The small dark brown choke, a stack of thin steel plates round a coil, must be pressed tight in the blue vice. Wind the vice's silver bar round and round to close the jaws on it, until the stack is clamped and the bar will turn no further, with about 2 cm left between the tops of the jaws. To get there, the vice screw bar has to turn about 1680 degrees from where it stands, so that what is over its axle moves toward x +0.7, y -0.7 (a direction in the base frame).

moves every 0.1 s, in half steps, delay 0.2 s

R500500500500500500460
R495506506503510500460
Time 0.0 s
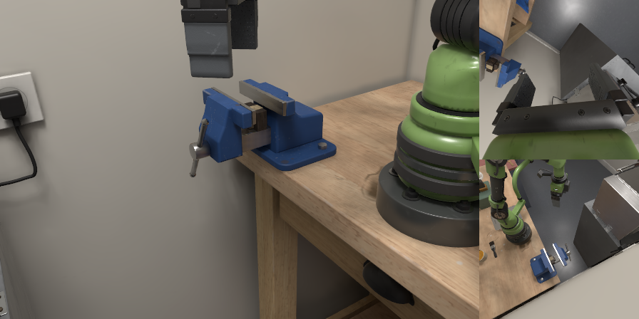C528 R496535364500600500474500403094

R486516512507526498460
R474532522513550495460
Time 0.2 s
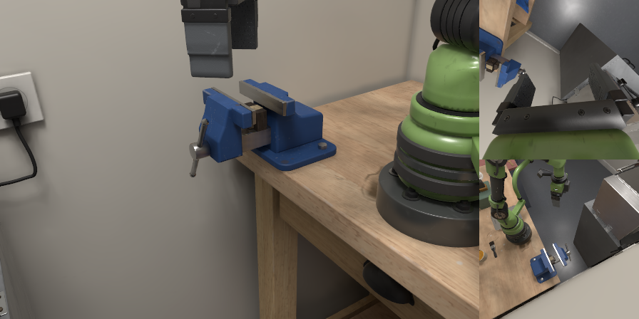C528 R496535364500600500474500403084

R463548534518574495460
R456560544524592498466
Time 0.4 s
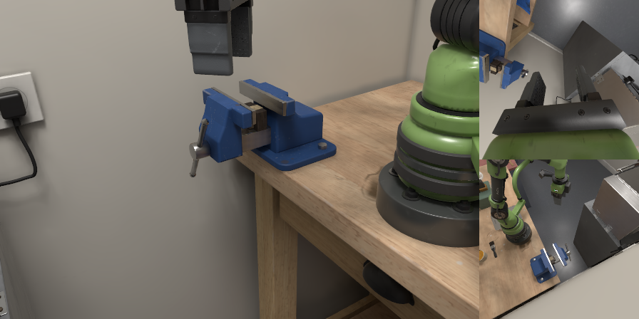C528 R494537365501600502466502406044

R455568551530602500500
R456572555531604505500
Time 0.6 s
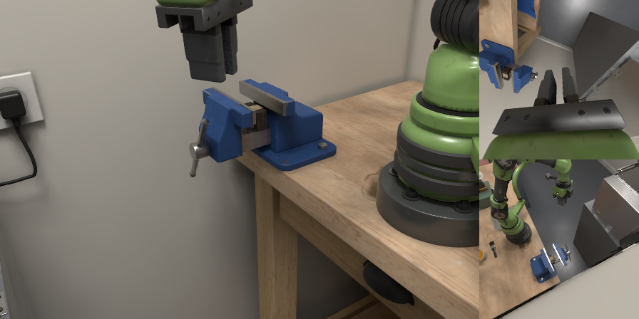C528 R491541368504600507445508417004

R461576556534606507500
R465578561536604512500
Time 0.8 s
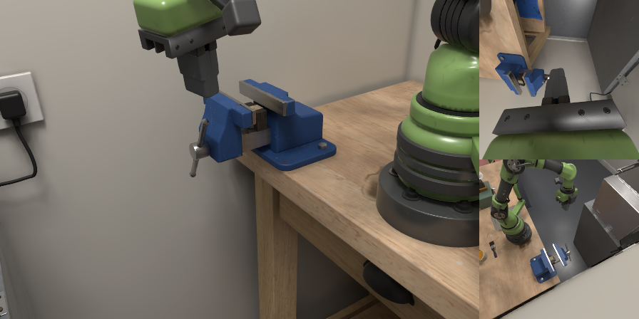C528 R487547373507599515422515439000

R469578562539604514500
R474580563540602519500
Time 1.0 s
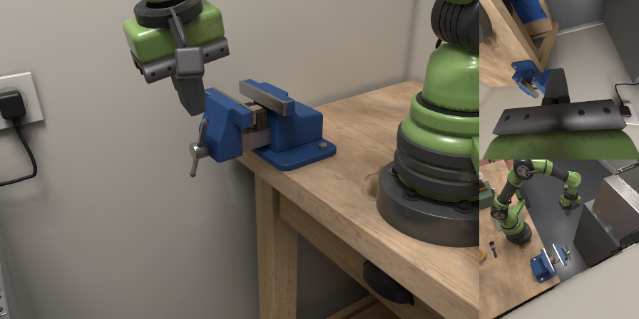C528 R483554378511597522407518468000

R479582563540600521500
R484584564542598526500
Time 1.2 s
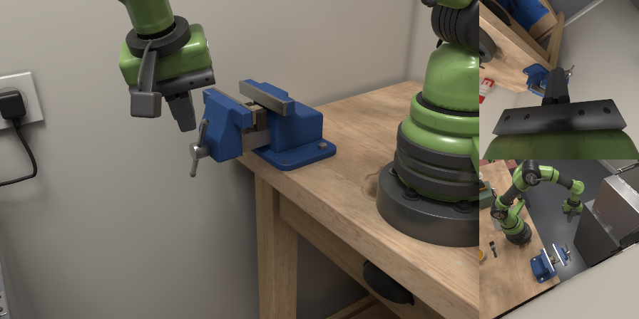C528 R481561383515594529401516500000

R489586567545596528500
R495582564546590530500
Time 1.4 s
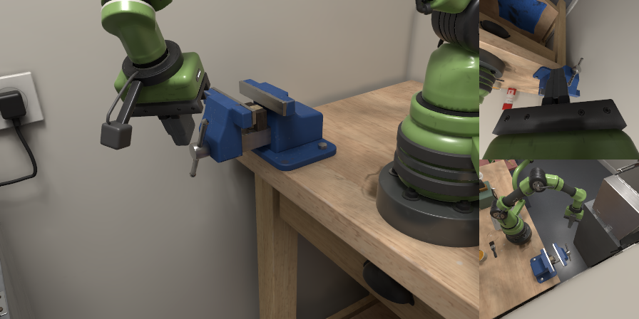C528 R479568389519591535405508531000

R500576558543582530500
R501562548536566526500
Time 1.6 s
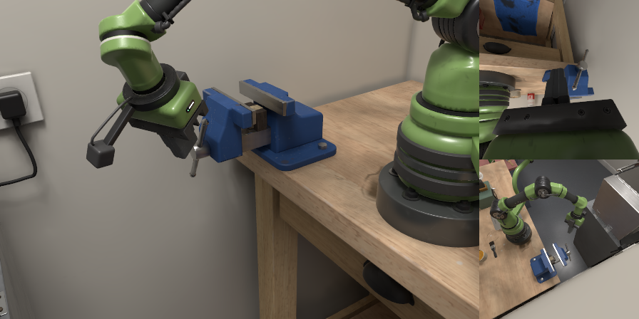C528 R478575394523588542418495557000

R504548537529550522500
R502530524519532515500
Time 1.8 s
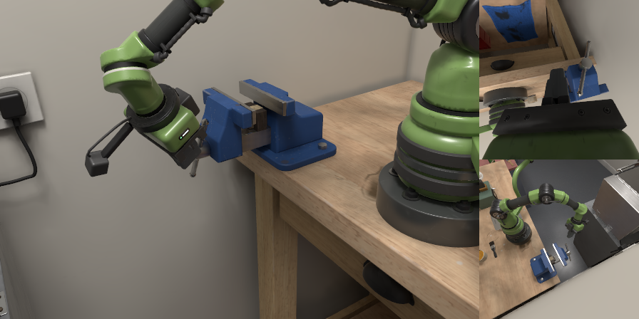C528 R478582399527584547435480573000

hold
hold
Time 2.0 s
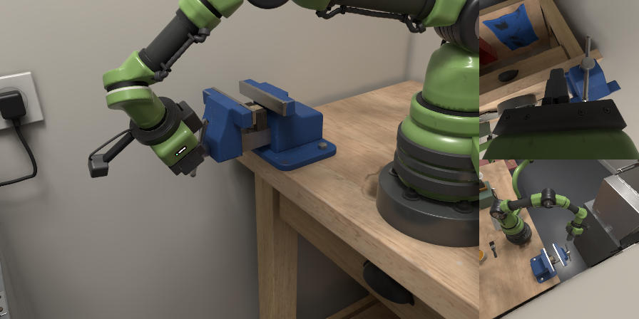C528 R479586403529582550448470580000

hold
R497498503501500501500
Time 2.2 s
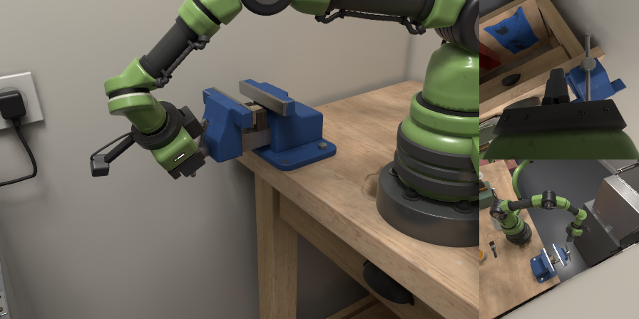C528 R479587403529581551452467581000

R487480523509502505500
R472464548517504508500
R458462571526504516500
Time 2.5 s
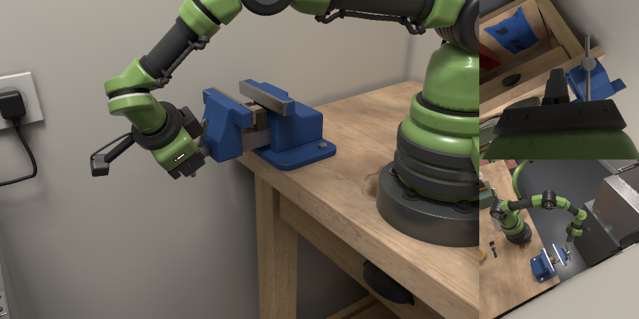C528 R479587404529581551452466581000

R450474585532502522500
R448494588533498526500
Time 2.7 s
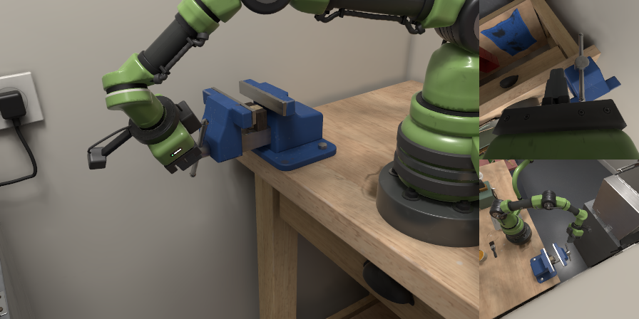C528 R477584407527580554454462580000

R450514588532496524500
R470536582530498517500
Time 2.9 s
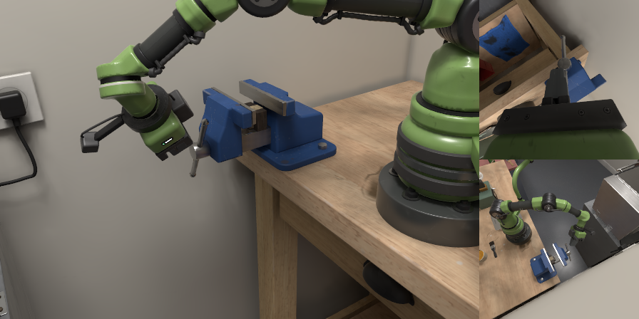C528 R472582414523576560457452577000

R494554574527502509500
R510562556523502502500
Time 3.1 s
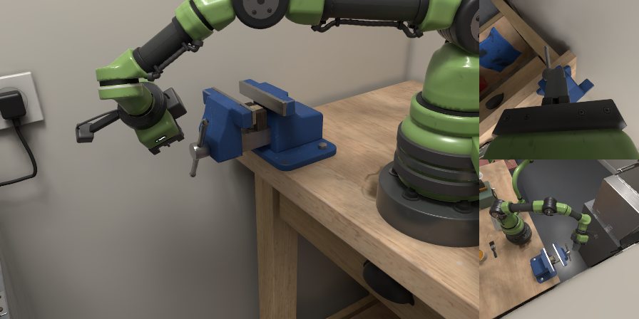C528 R468582422517571568461442571000

R518562536516502498500
R517560511508500497500
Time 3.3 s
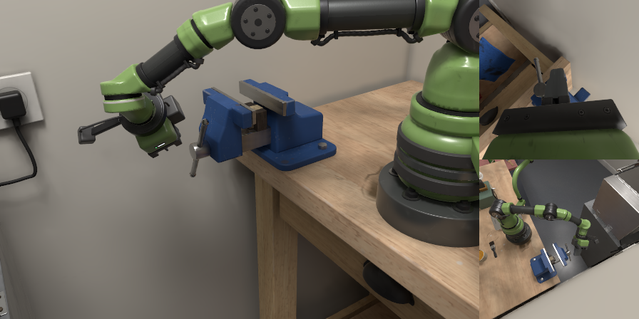C528 R467586428515566574463435566000

R517558491503498497500
R519558471500498494500
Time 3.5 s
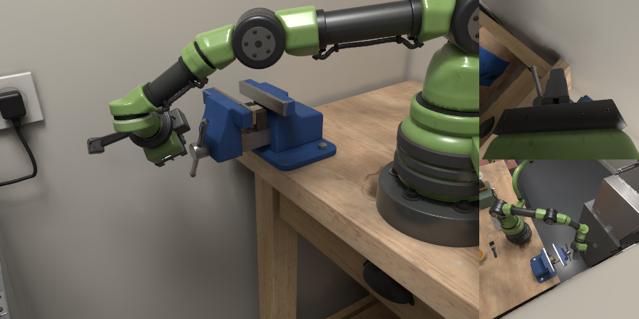C528 R468592432516562577463431563000

R526552458498498490500
R538542442498502487500
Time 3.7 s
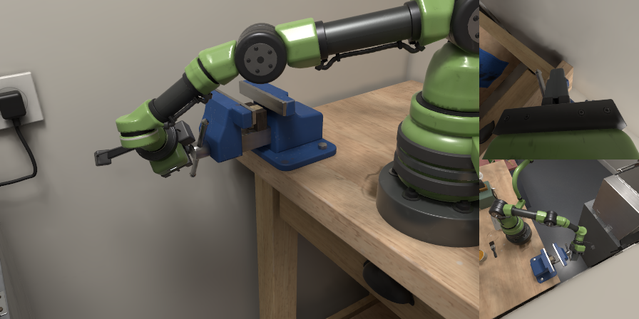C528 R470597432516560578463431562000

R550530426498506482500
R558500420501512479500
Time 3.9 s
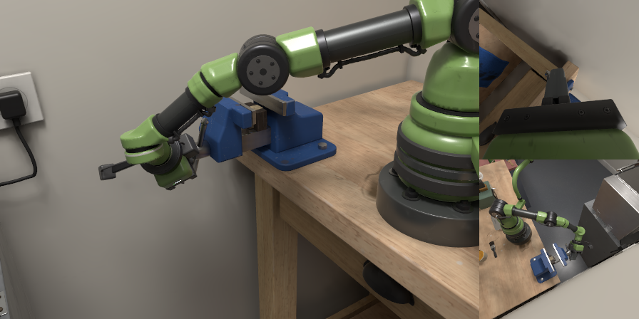C528 R471601429517560578460431561000

R560466422502516477500
R551430440504518481500
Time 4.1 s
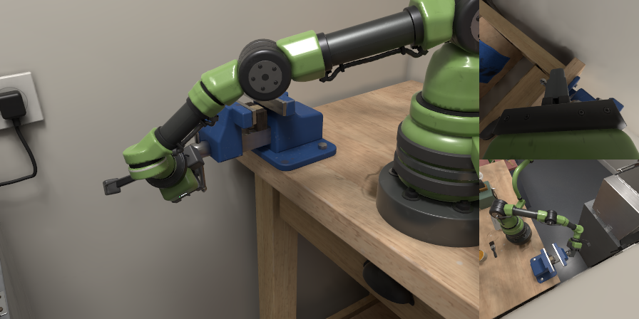C528 R475604423520559578458434562000

R536406468505518486500
R510394507505514494500
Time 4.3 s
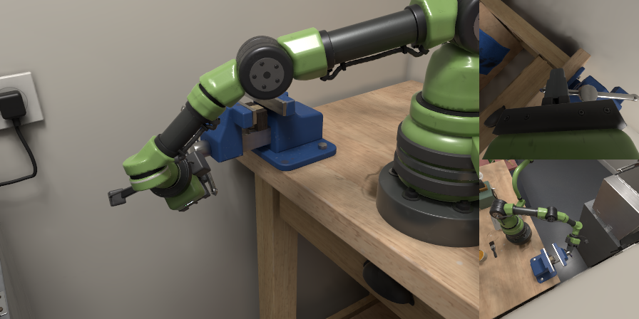C528 R479601417526557578456436562000

R490396537504510504500
R465418569503504514500
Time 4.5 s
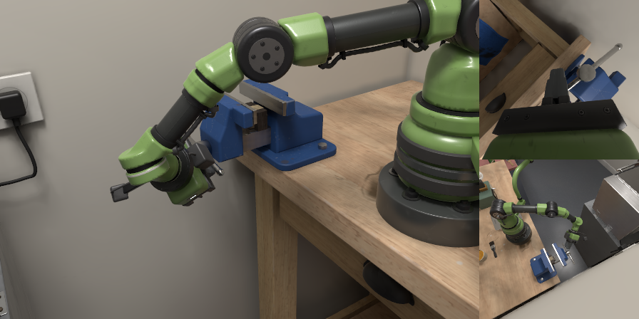C528 R482594413532555577455437563000

R449450589503498520500
R442492597502492521500
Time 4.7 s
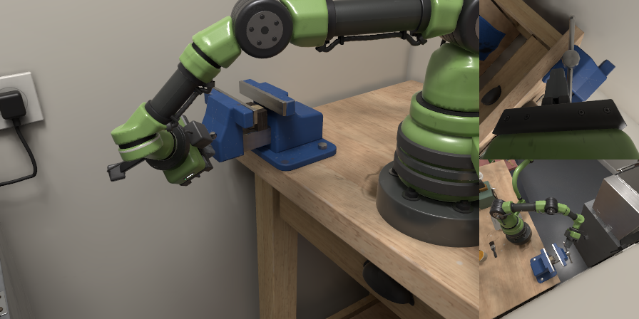C528 R482586415535554577457436564000

R445532591501486523500
R461574568498484517500
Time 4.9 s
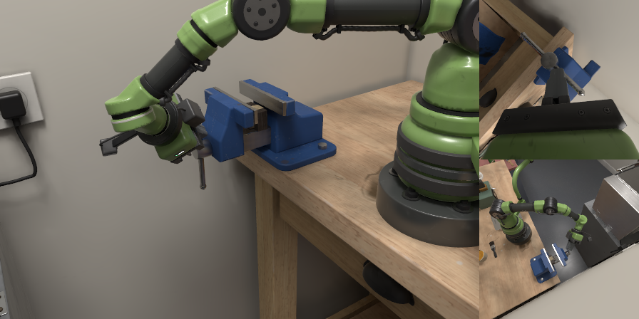C528 R478581422532556576461434565000

R479600540498486511500
R502612504497488503500
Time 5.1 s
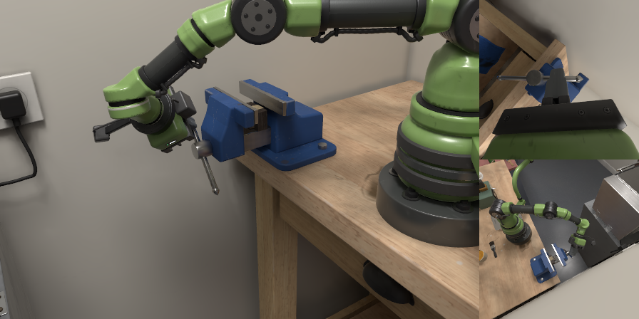C528 R473582430526558577464432563000

R526608469497494494500
R546584436498498484500
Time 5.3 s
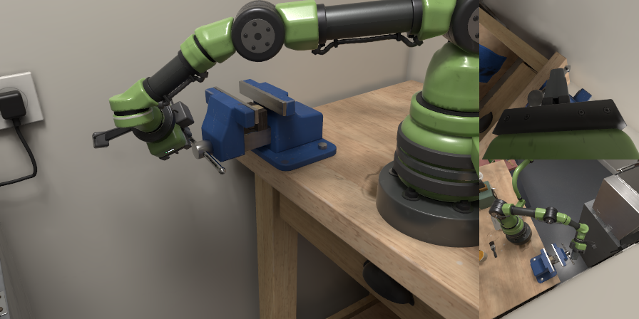C528 R470589433520559578464431562000

R560554416498504479500
R567512409498510476500
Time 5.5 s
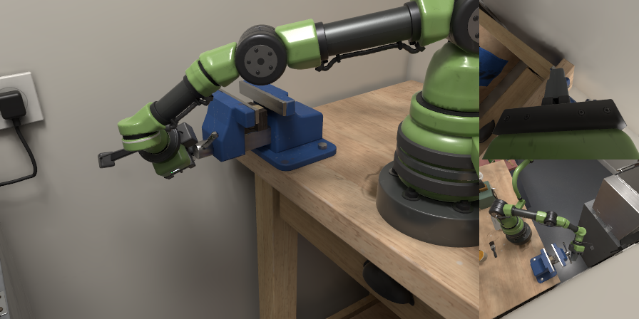C528 R471598432519560578462431562000

R565470413499514475500
R553430438502516480500
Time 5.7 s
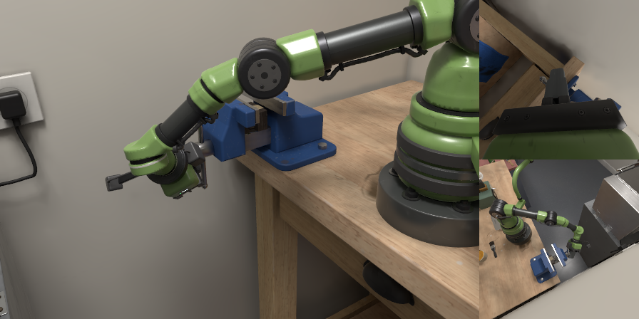C528 R477604423523558578457434562000

R536404465505516486500
R510394504504514496500
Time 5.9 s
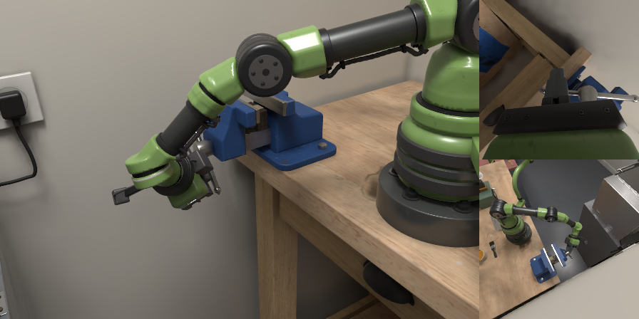C528 R480602418528557577455437563000

R490396537504510504500
R464420570503504514500
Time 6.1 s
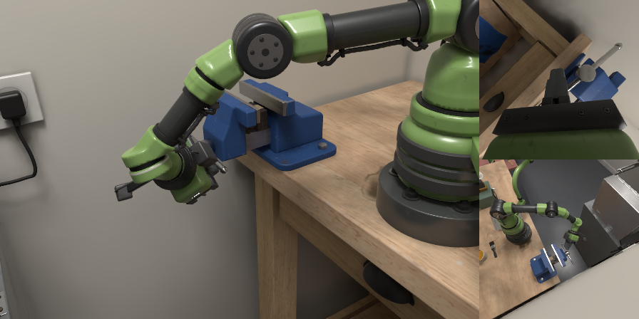C528 R483594414534555577455438564000

R449452589503496520500
R442494597504492523500
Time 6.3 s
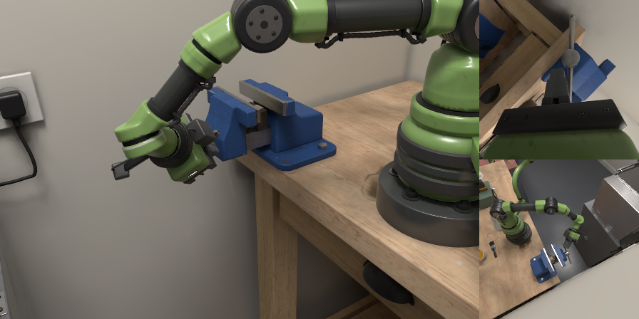C528 R483585416536554576457438565000

R445534591502488521500
R460576569501486517500
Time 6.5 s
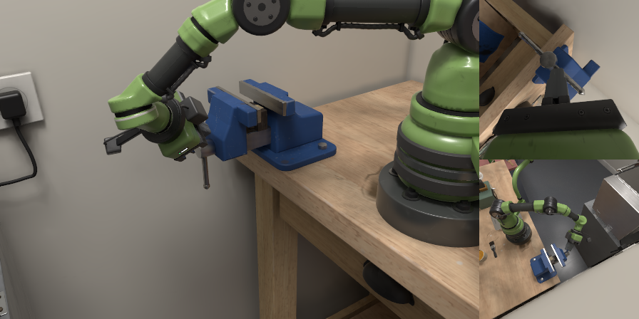C528 R479580423534556576461435565000

R477602539498486511500
R503614503497490503500
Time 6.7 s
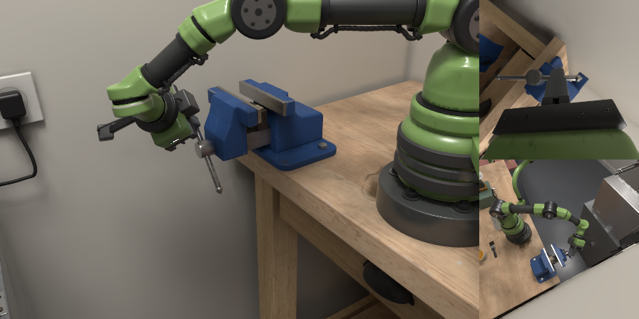C528 R474582431528558577463432564000

R524610468497494494500
R546586436498500484500
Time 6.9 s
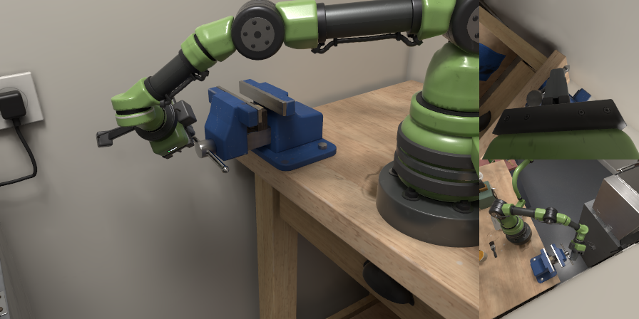C528 R472589435522559578464431563000

R560556413498504479500
R566512406496510475500
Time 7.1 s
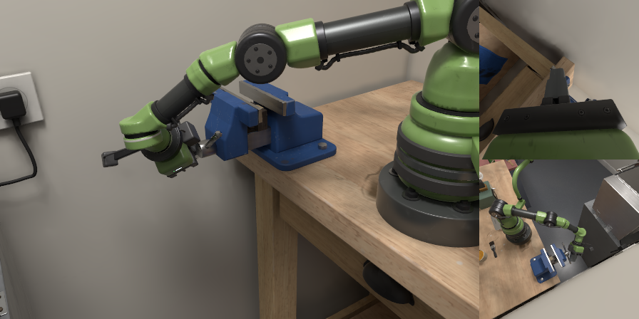C528 R473598433521559578462432562000

R567470412498512476500
R552430436501514479500
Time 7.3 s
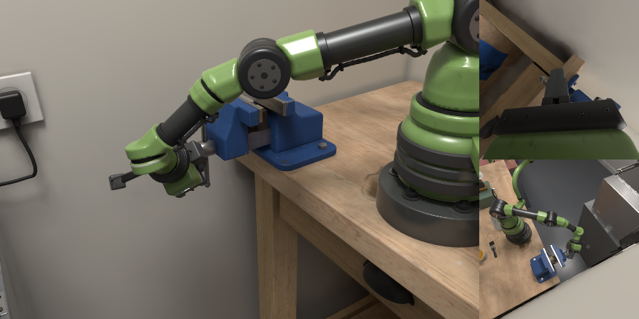C528 R477603426525558578458434563000

R536404465502514486500
R511392502504512496500
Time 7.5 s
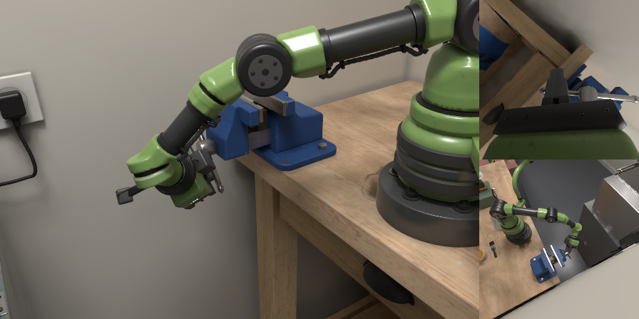C528 R482602419531557576455438564000

R491396536504510504500
R463420569506502514500
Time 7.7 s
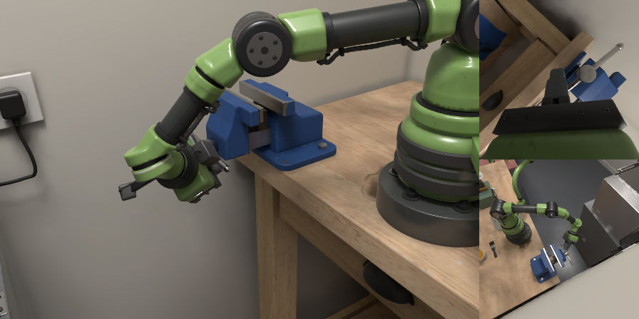C528 R485594415536555576454440565000

R446454589503496520500
R441494598505492524500
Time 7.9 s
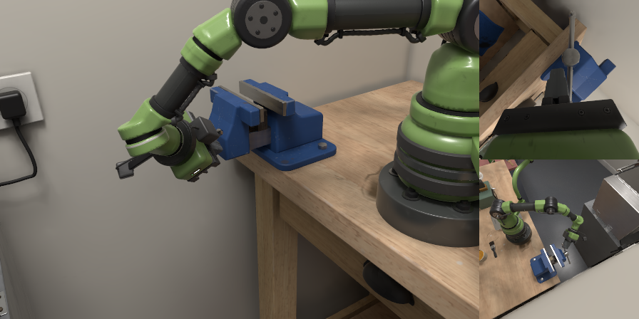C528 R485585417538554575457439566000

R445536594504490523500
R460578569501488517500
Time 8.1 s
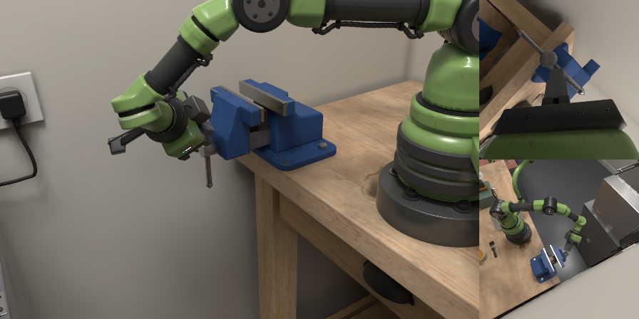C528 R481580424535555576460436565000

R476604540499488510500
R503616503497490503500
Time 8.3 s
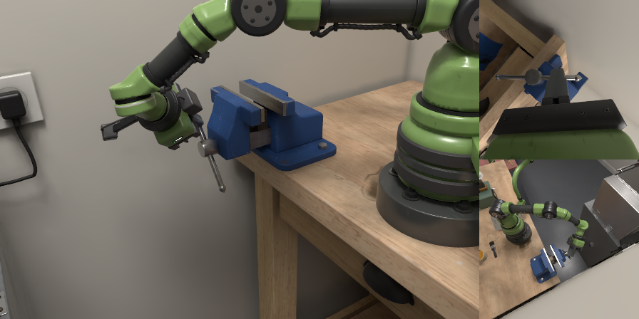C528 R476582432529557577463433564000

R526612467497494494500
R548588435495500485500
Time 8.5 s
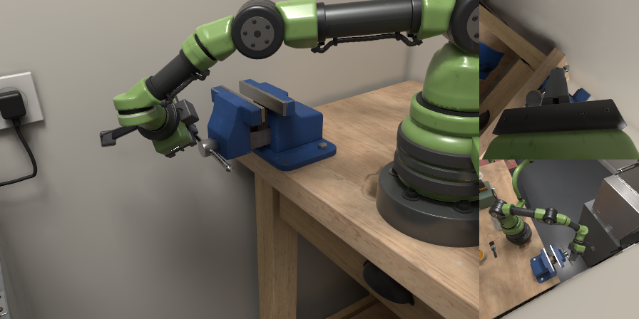C528 R473589436525558578464431563000

R561558412496504477500
R568512405496508475500
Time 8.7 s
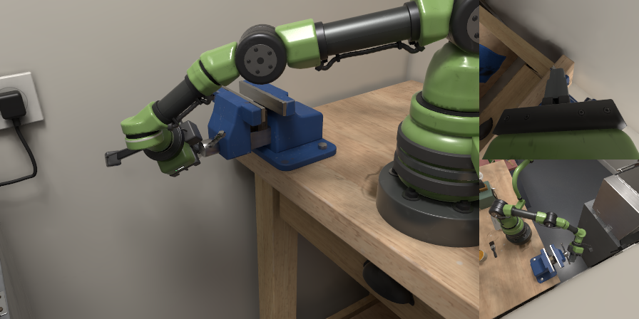C528 R474598434524558578462432563000

R568470410496510475500
R553428435499512480500
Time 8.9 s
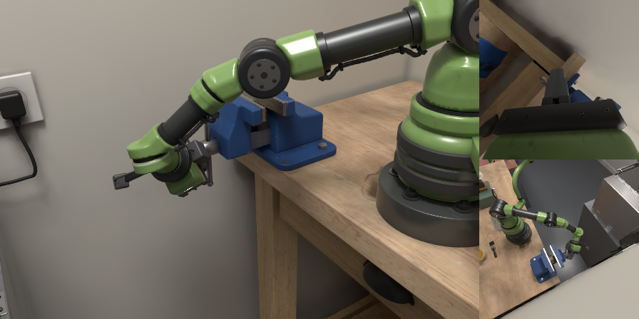C528 R478604427527558577458435563000

R537404463501512484500
R510396504504512496500
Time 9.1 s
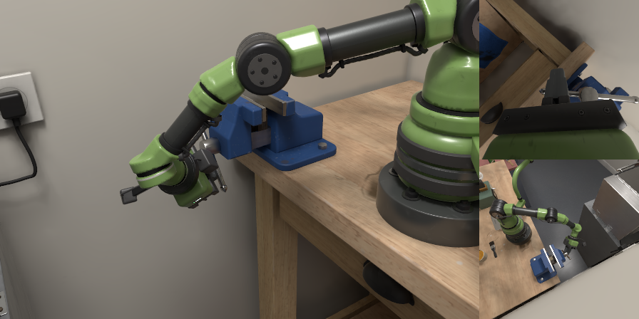C528 R483602419533556576455439565000

R488402536504508504500
R469428556505502513500
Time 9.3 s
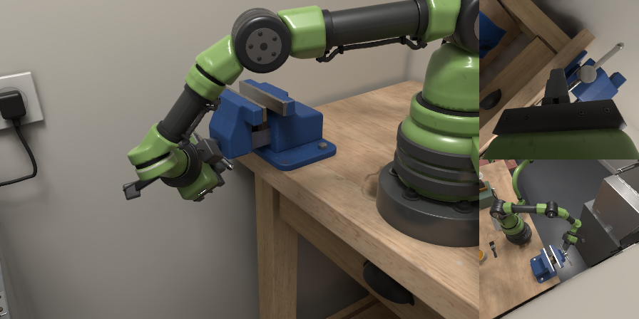C528 R486594416537554575453441566000

R466454556505500513500
R476476540
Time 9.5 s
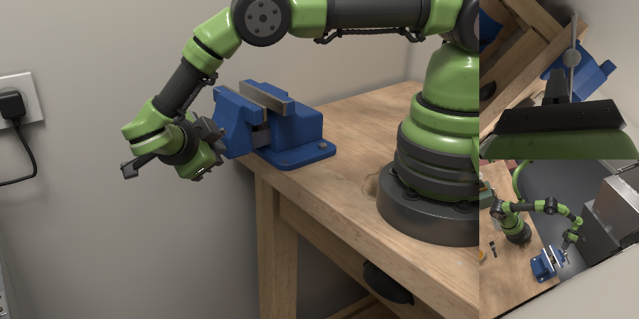C528 R486586418540554575456440567000

R488492522502498504500
hold
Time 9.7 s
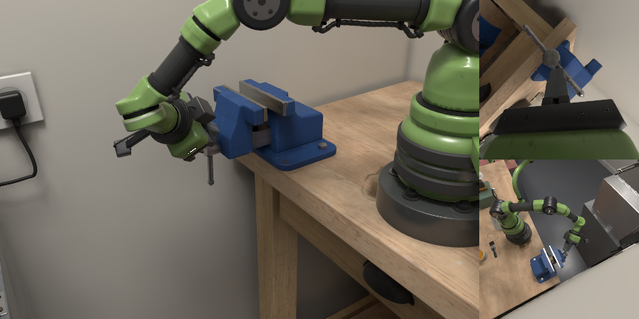C528 R483581423537554575458437566000

hold
hold
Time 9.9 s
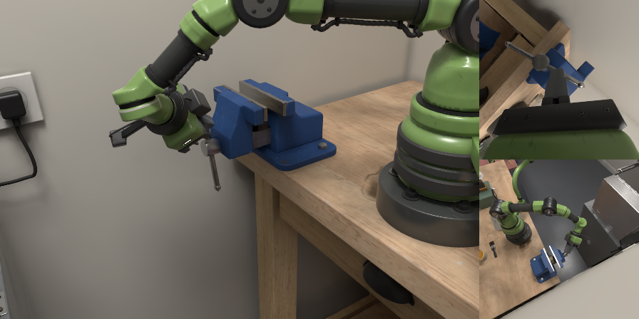C528 R482580425537554575459436566000

R488502519502498504500
R476506540502498510500
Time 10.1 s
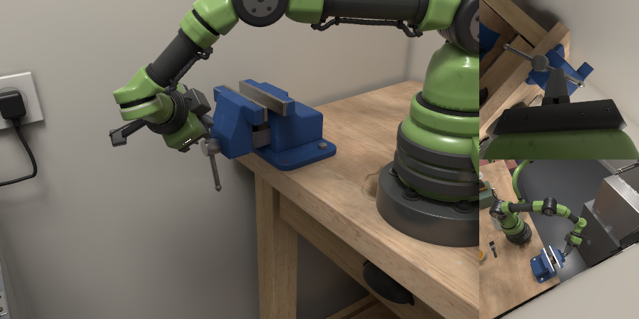C528 R482580425536555576459436565000

R462522561502494516500
R460544569502492518500
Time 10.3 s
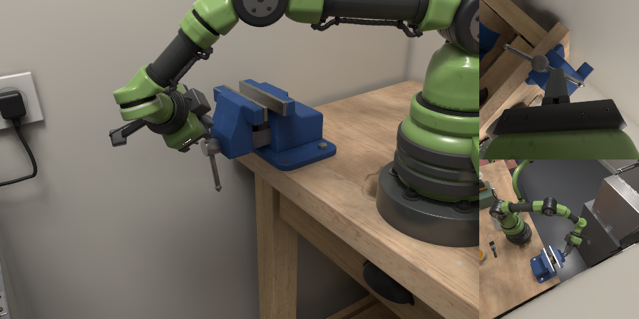C528 R481580426536555576459436565000

R468572558502492516500
R480594539500490511500
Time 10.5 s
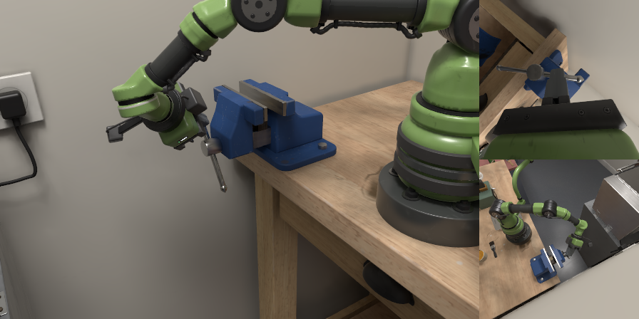C528 R478581430533556576462434565000

R502606507499492501500
R520604475497496494500
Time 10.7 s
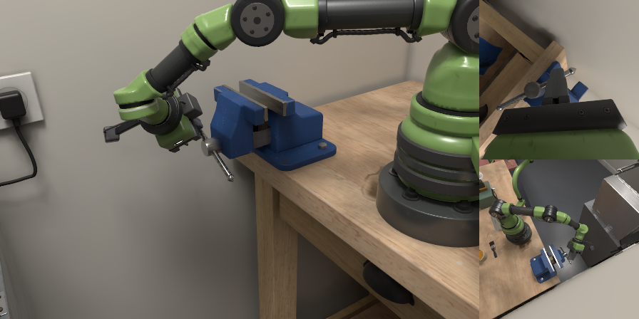C528 R475586435528557577464432564000

R541586445497500486500
R553560423495502482500
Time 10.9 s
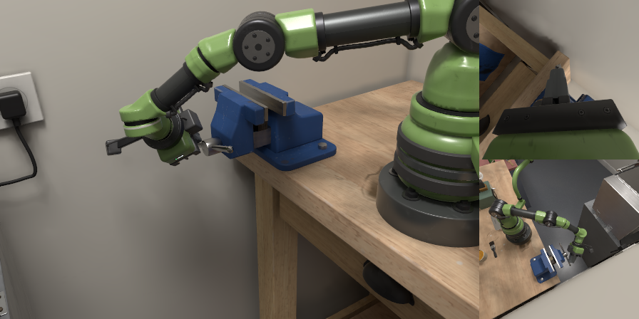C528 R474594437525558578463431563000

R561524412494506478500
R562490413495508476500
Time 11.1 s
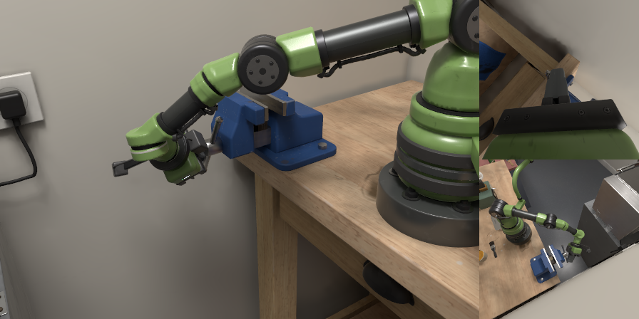C528 R477602433527557577461433563000

R556452426498510479500
R545424446499510483500
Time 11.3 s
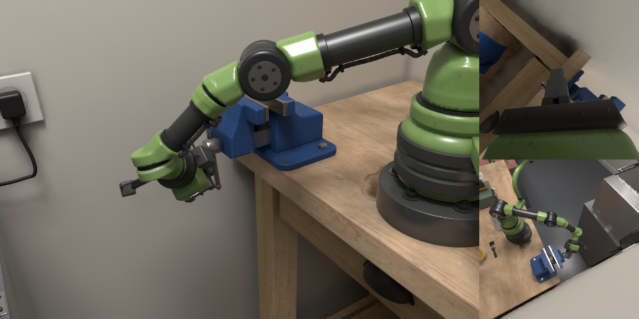C528 R481605426531557576457437564000

R526404475501510490500
R507396504
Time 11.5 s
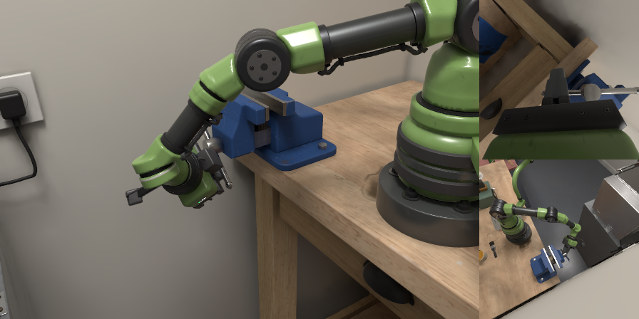C528 R486601419536555575454440566000

R486406536504506504500
R468426560505502513500
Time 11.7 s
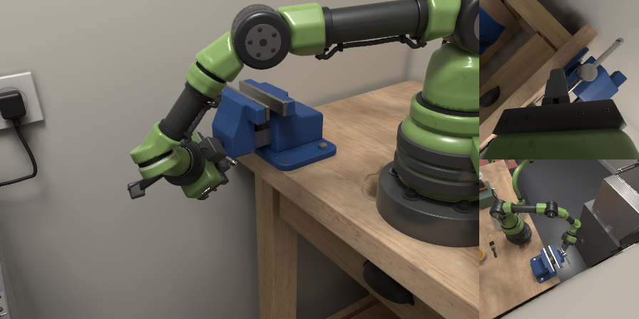C528 R488594416540554574453442567000

R461454568505500515500
R461474565505498515500
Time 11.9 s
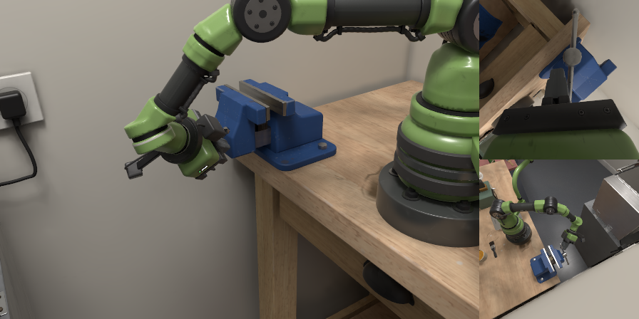C528 R488585418541553574455442567000

R469494553505498513500
R476506543505496510500
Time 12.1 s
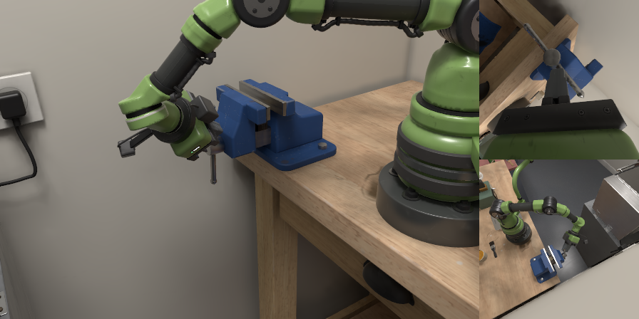C528 R484581424539555574458439567000

R481510535503496508500
R485512527
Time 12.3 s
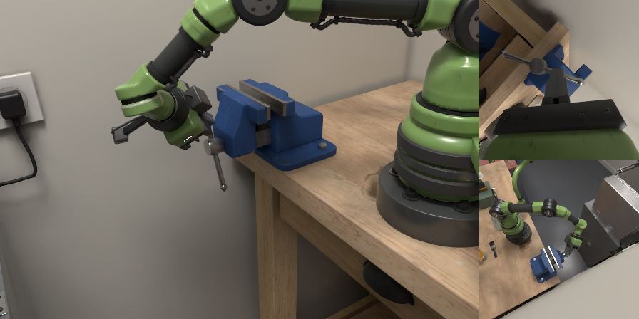C528 R481580429536555575460437566000

R488514522502498504500
R491514516502498504500
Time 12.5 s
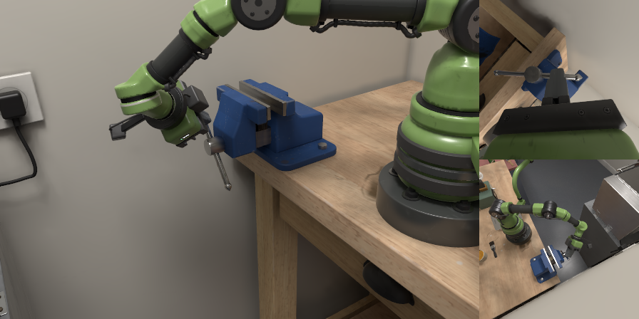C528 R480581432534556576461435565000

R493510513
hold
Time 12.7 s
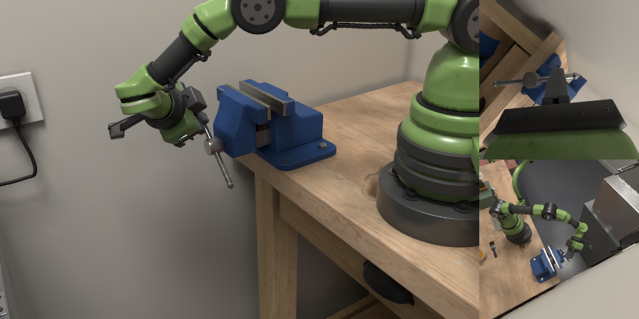C528 R479581433533556576462434565000

hold
hold
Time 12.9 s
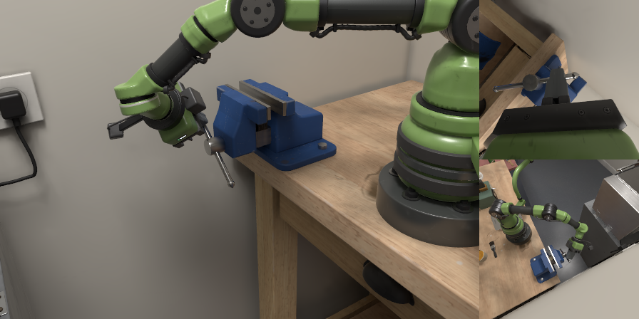C528 R478582433533556576463434565000

hold
R501500493500498497500
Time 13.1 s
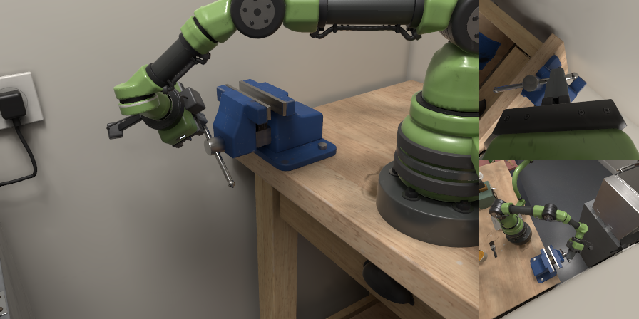C528 R478582434533556576463434565000

R502490477500500494500
R491474451
R479456431500500497540
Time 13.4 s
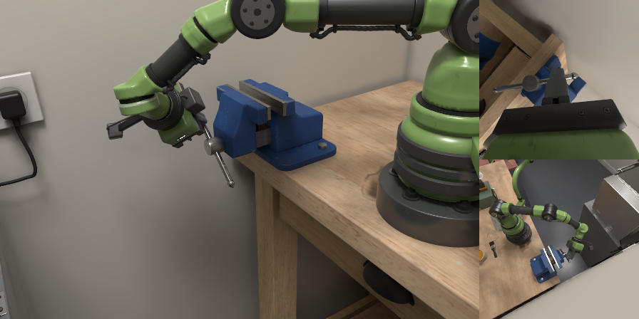C528 R478582433533556576462434565000

R479434426500500500540
R491416428500500500540
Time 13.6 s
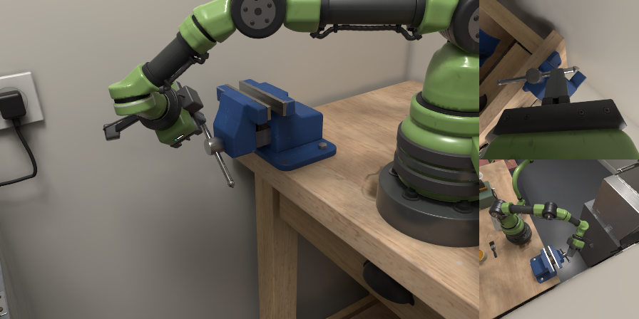C528 R477579429534555576461434565000

R502402436500500500540
R511400444500500500540
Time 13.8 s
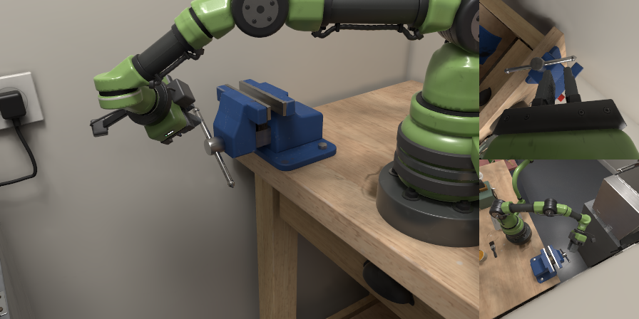C528 R476573422534555576461434565030

R514414456500500500535
R513434468
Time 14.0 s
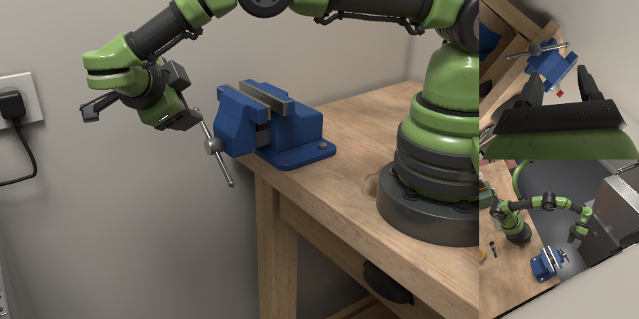C528 R476564416534555576461435565069

R508460483
R504482493
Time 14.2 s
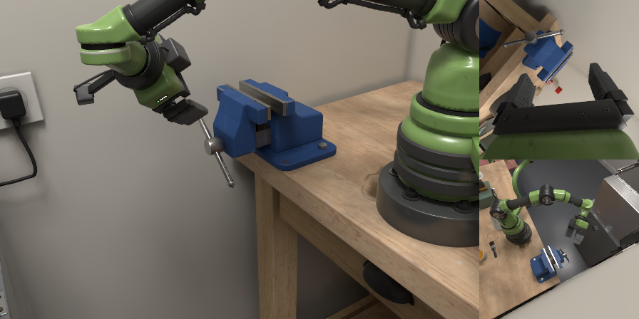C528 R477557413534555576461434565094

hold
hold
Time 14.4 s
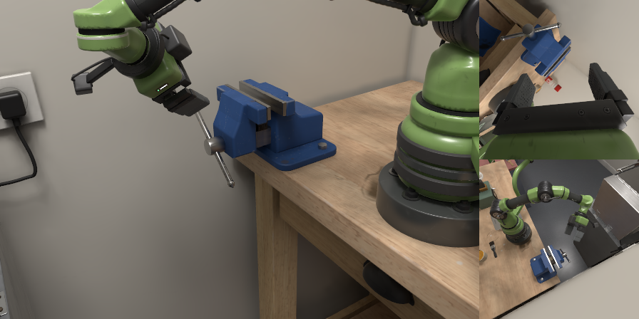C528 R478554411534555576461435565094

hold
hold
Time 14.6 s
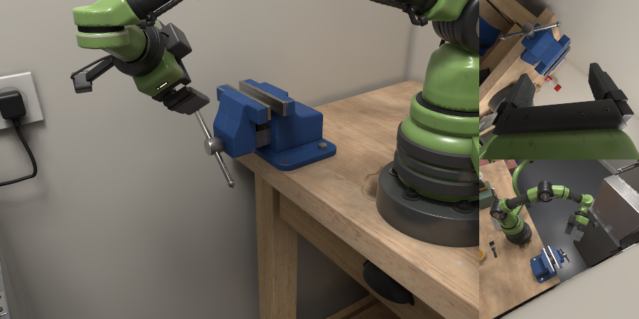C528 R478553411534555576461435565094

hold
hold
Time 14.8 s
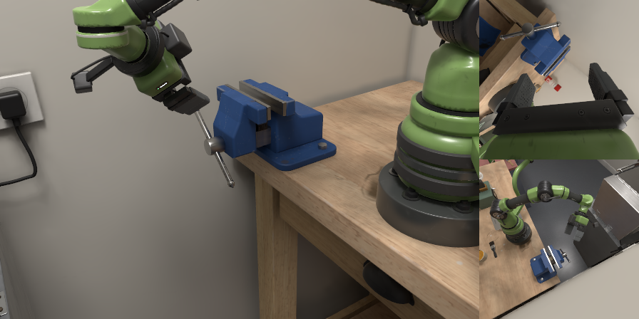C528 R478553411534555576461435565094

hold
hold
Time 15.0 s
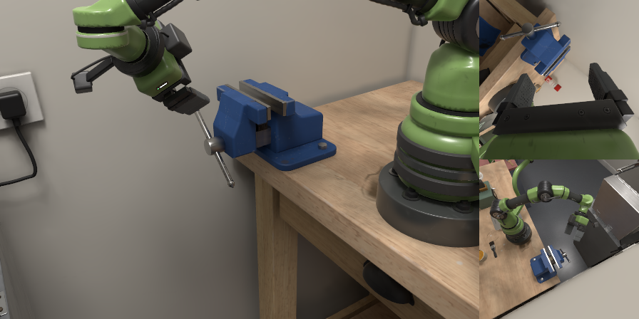C528 R478553411534555576461435565094

hold
hold
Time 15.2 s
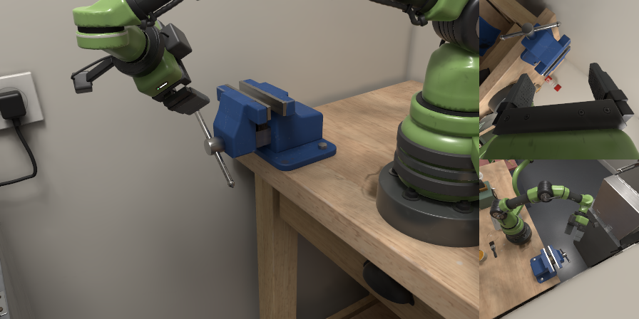C528 R478553411534555576461434565094

done
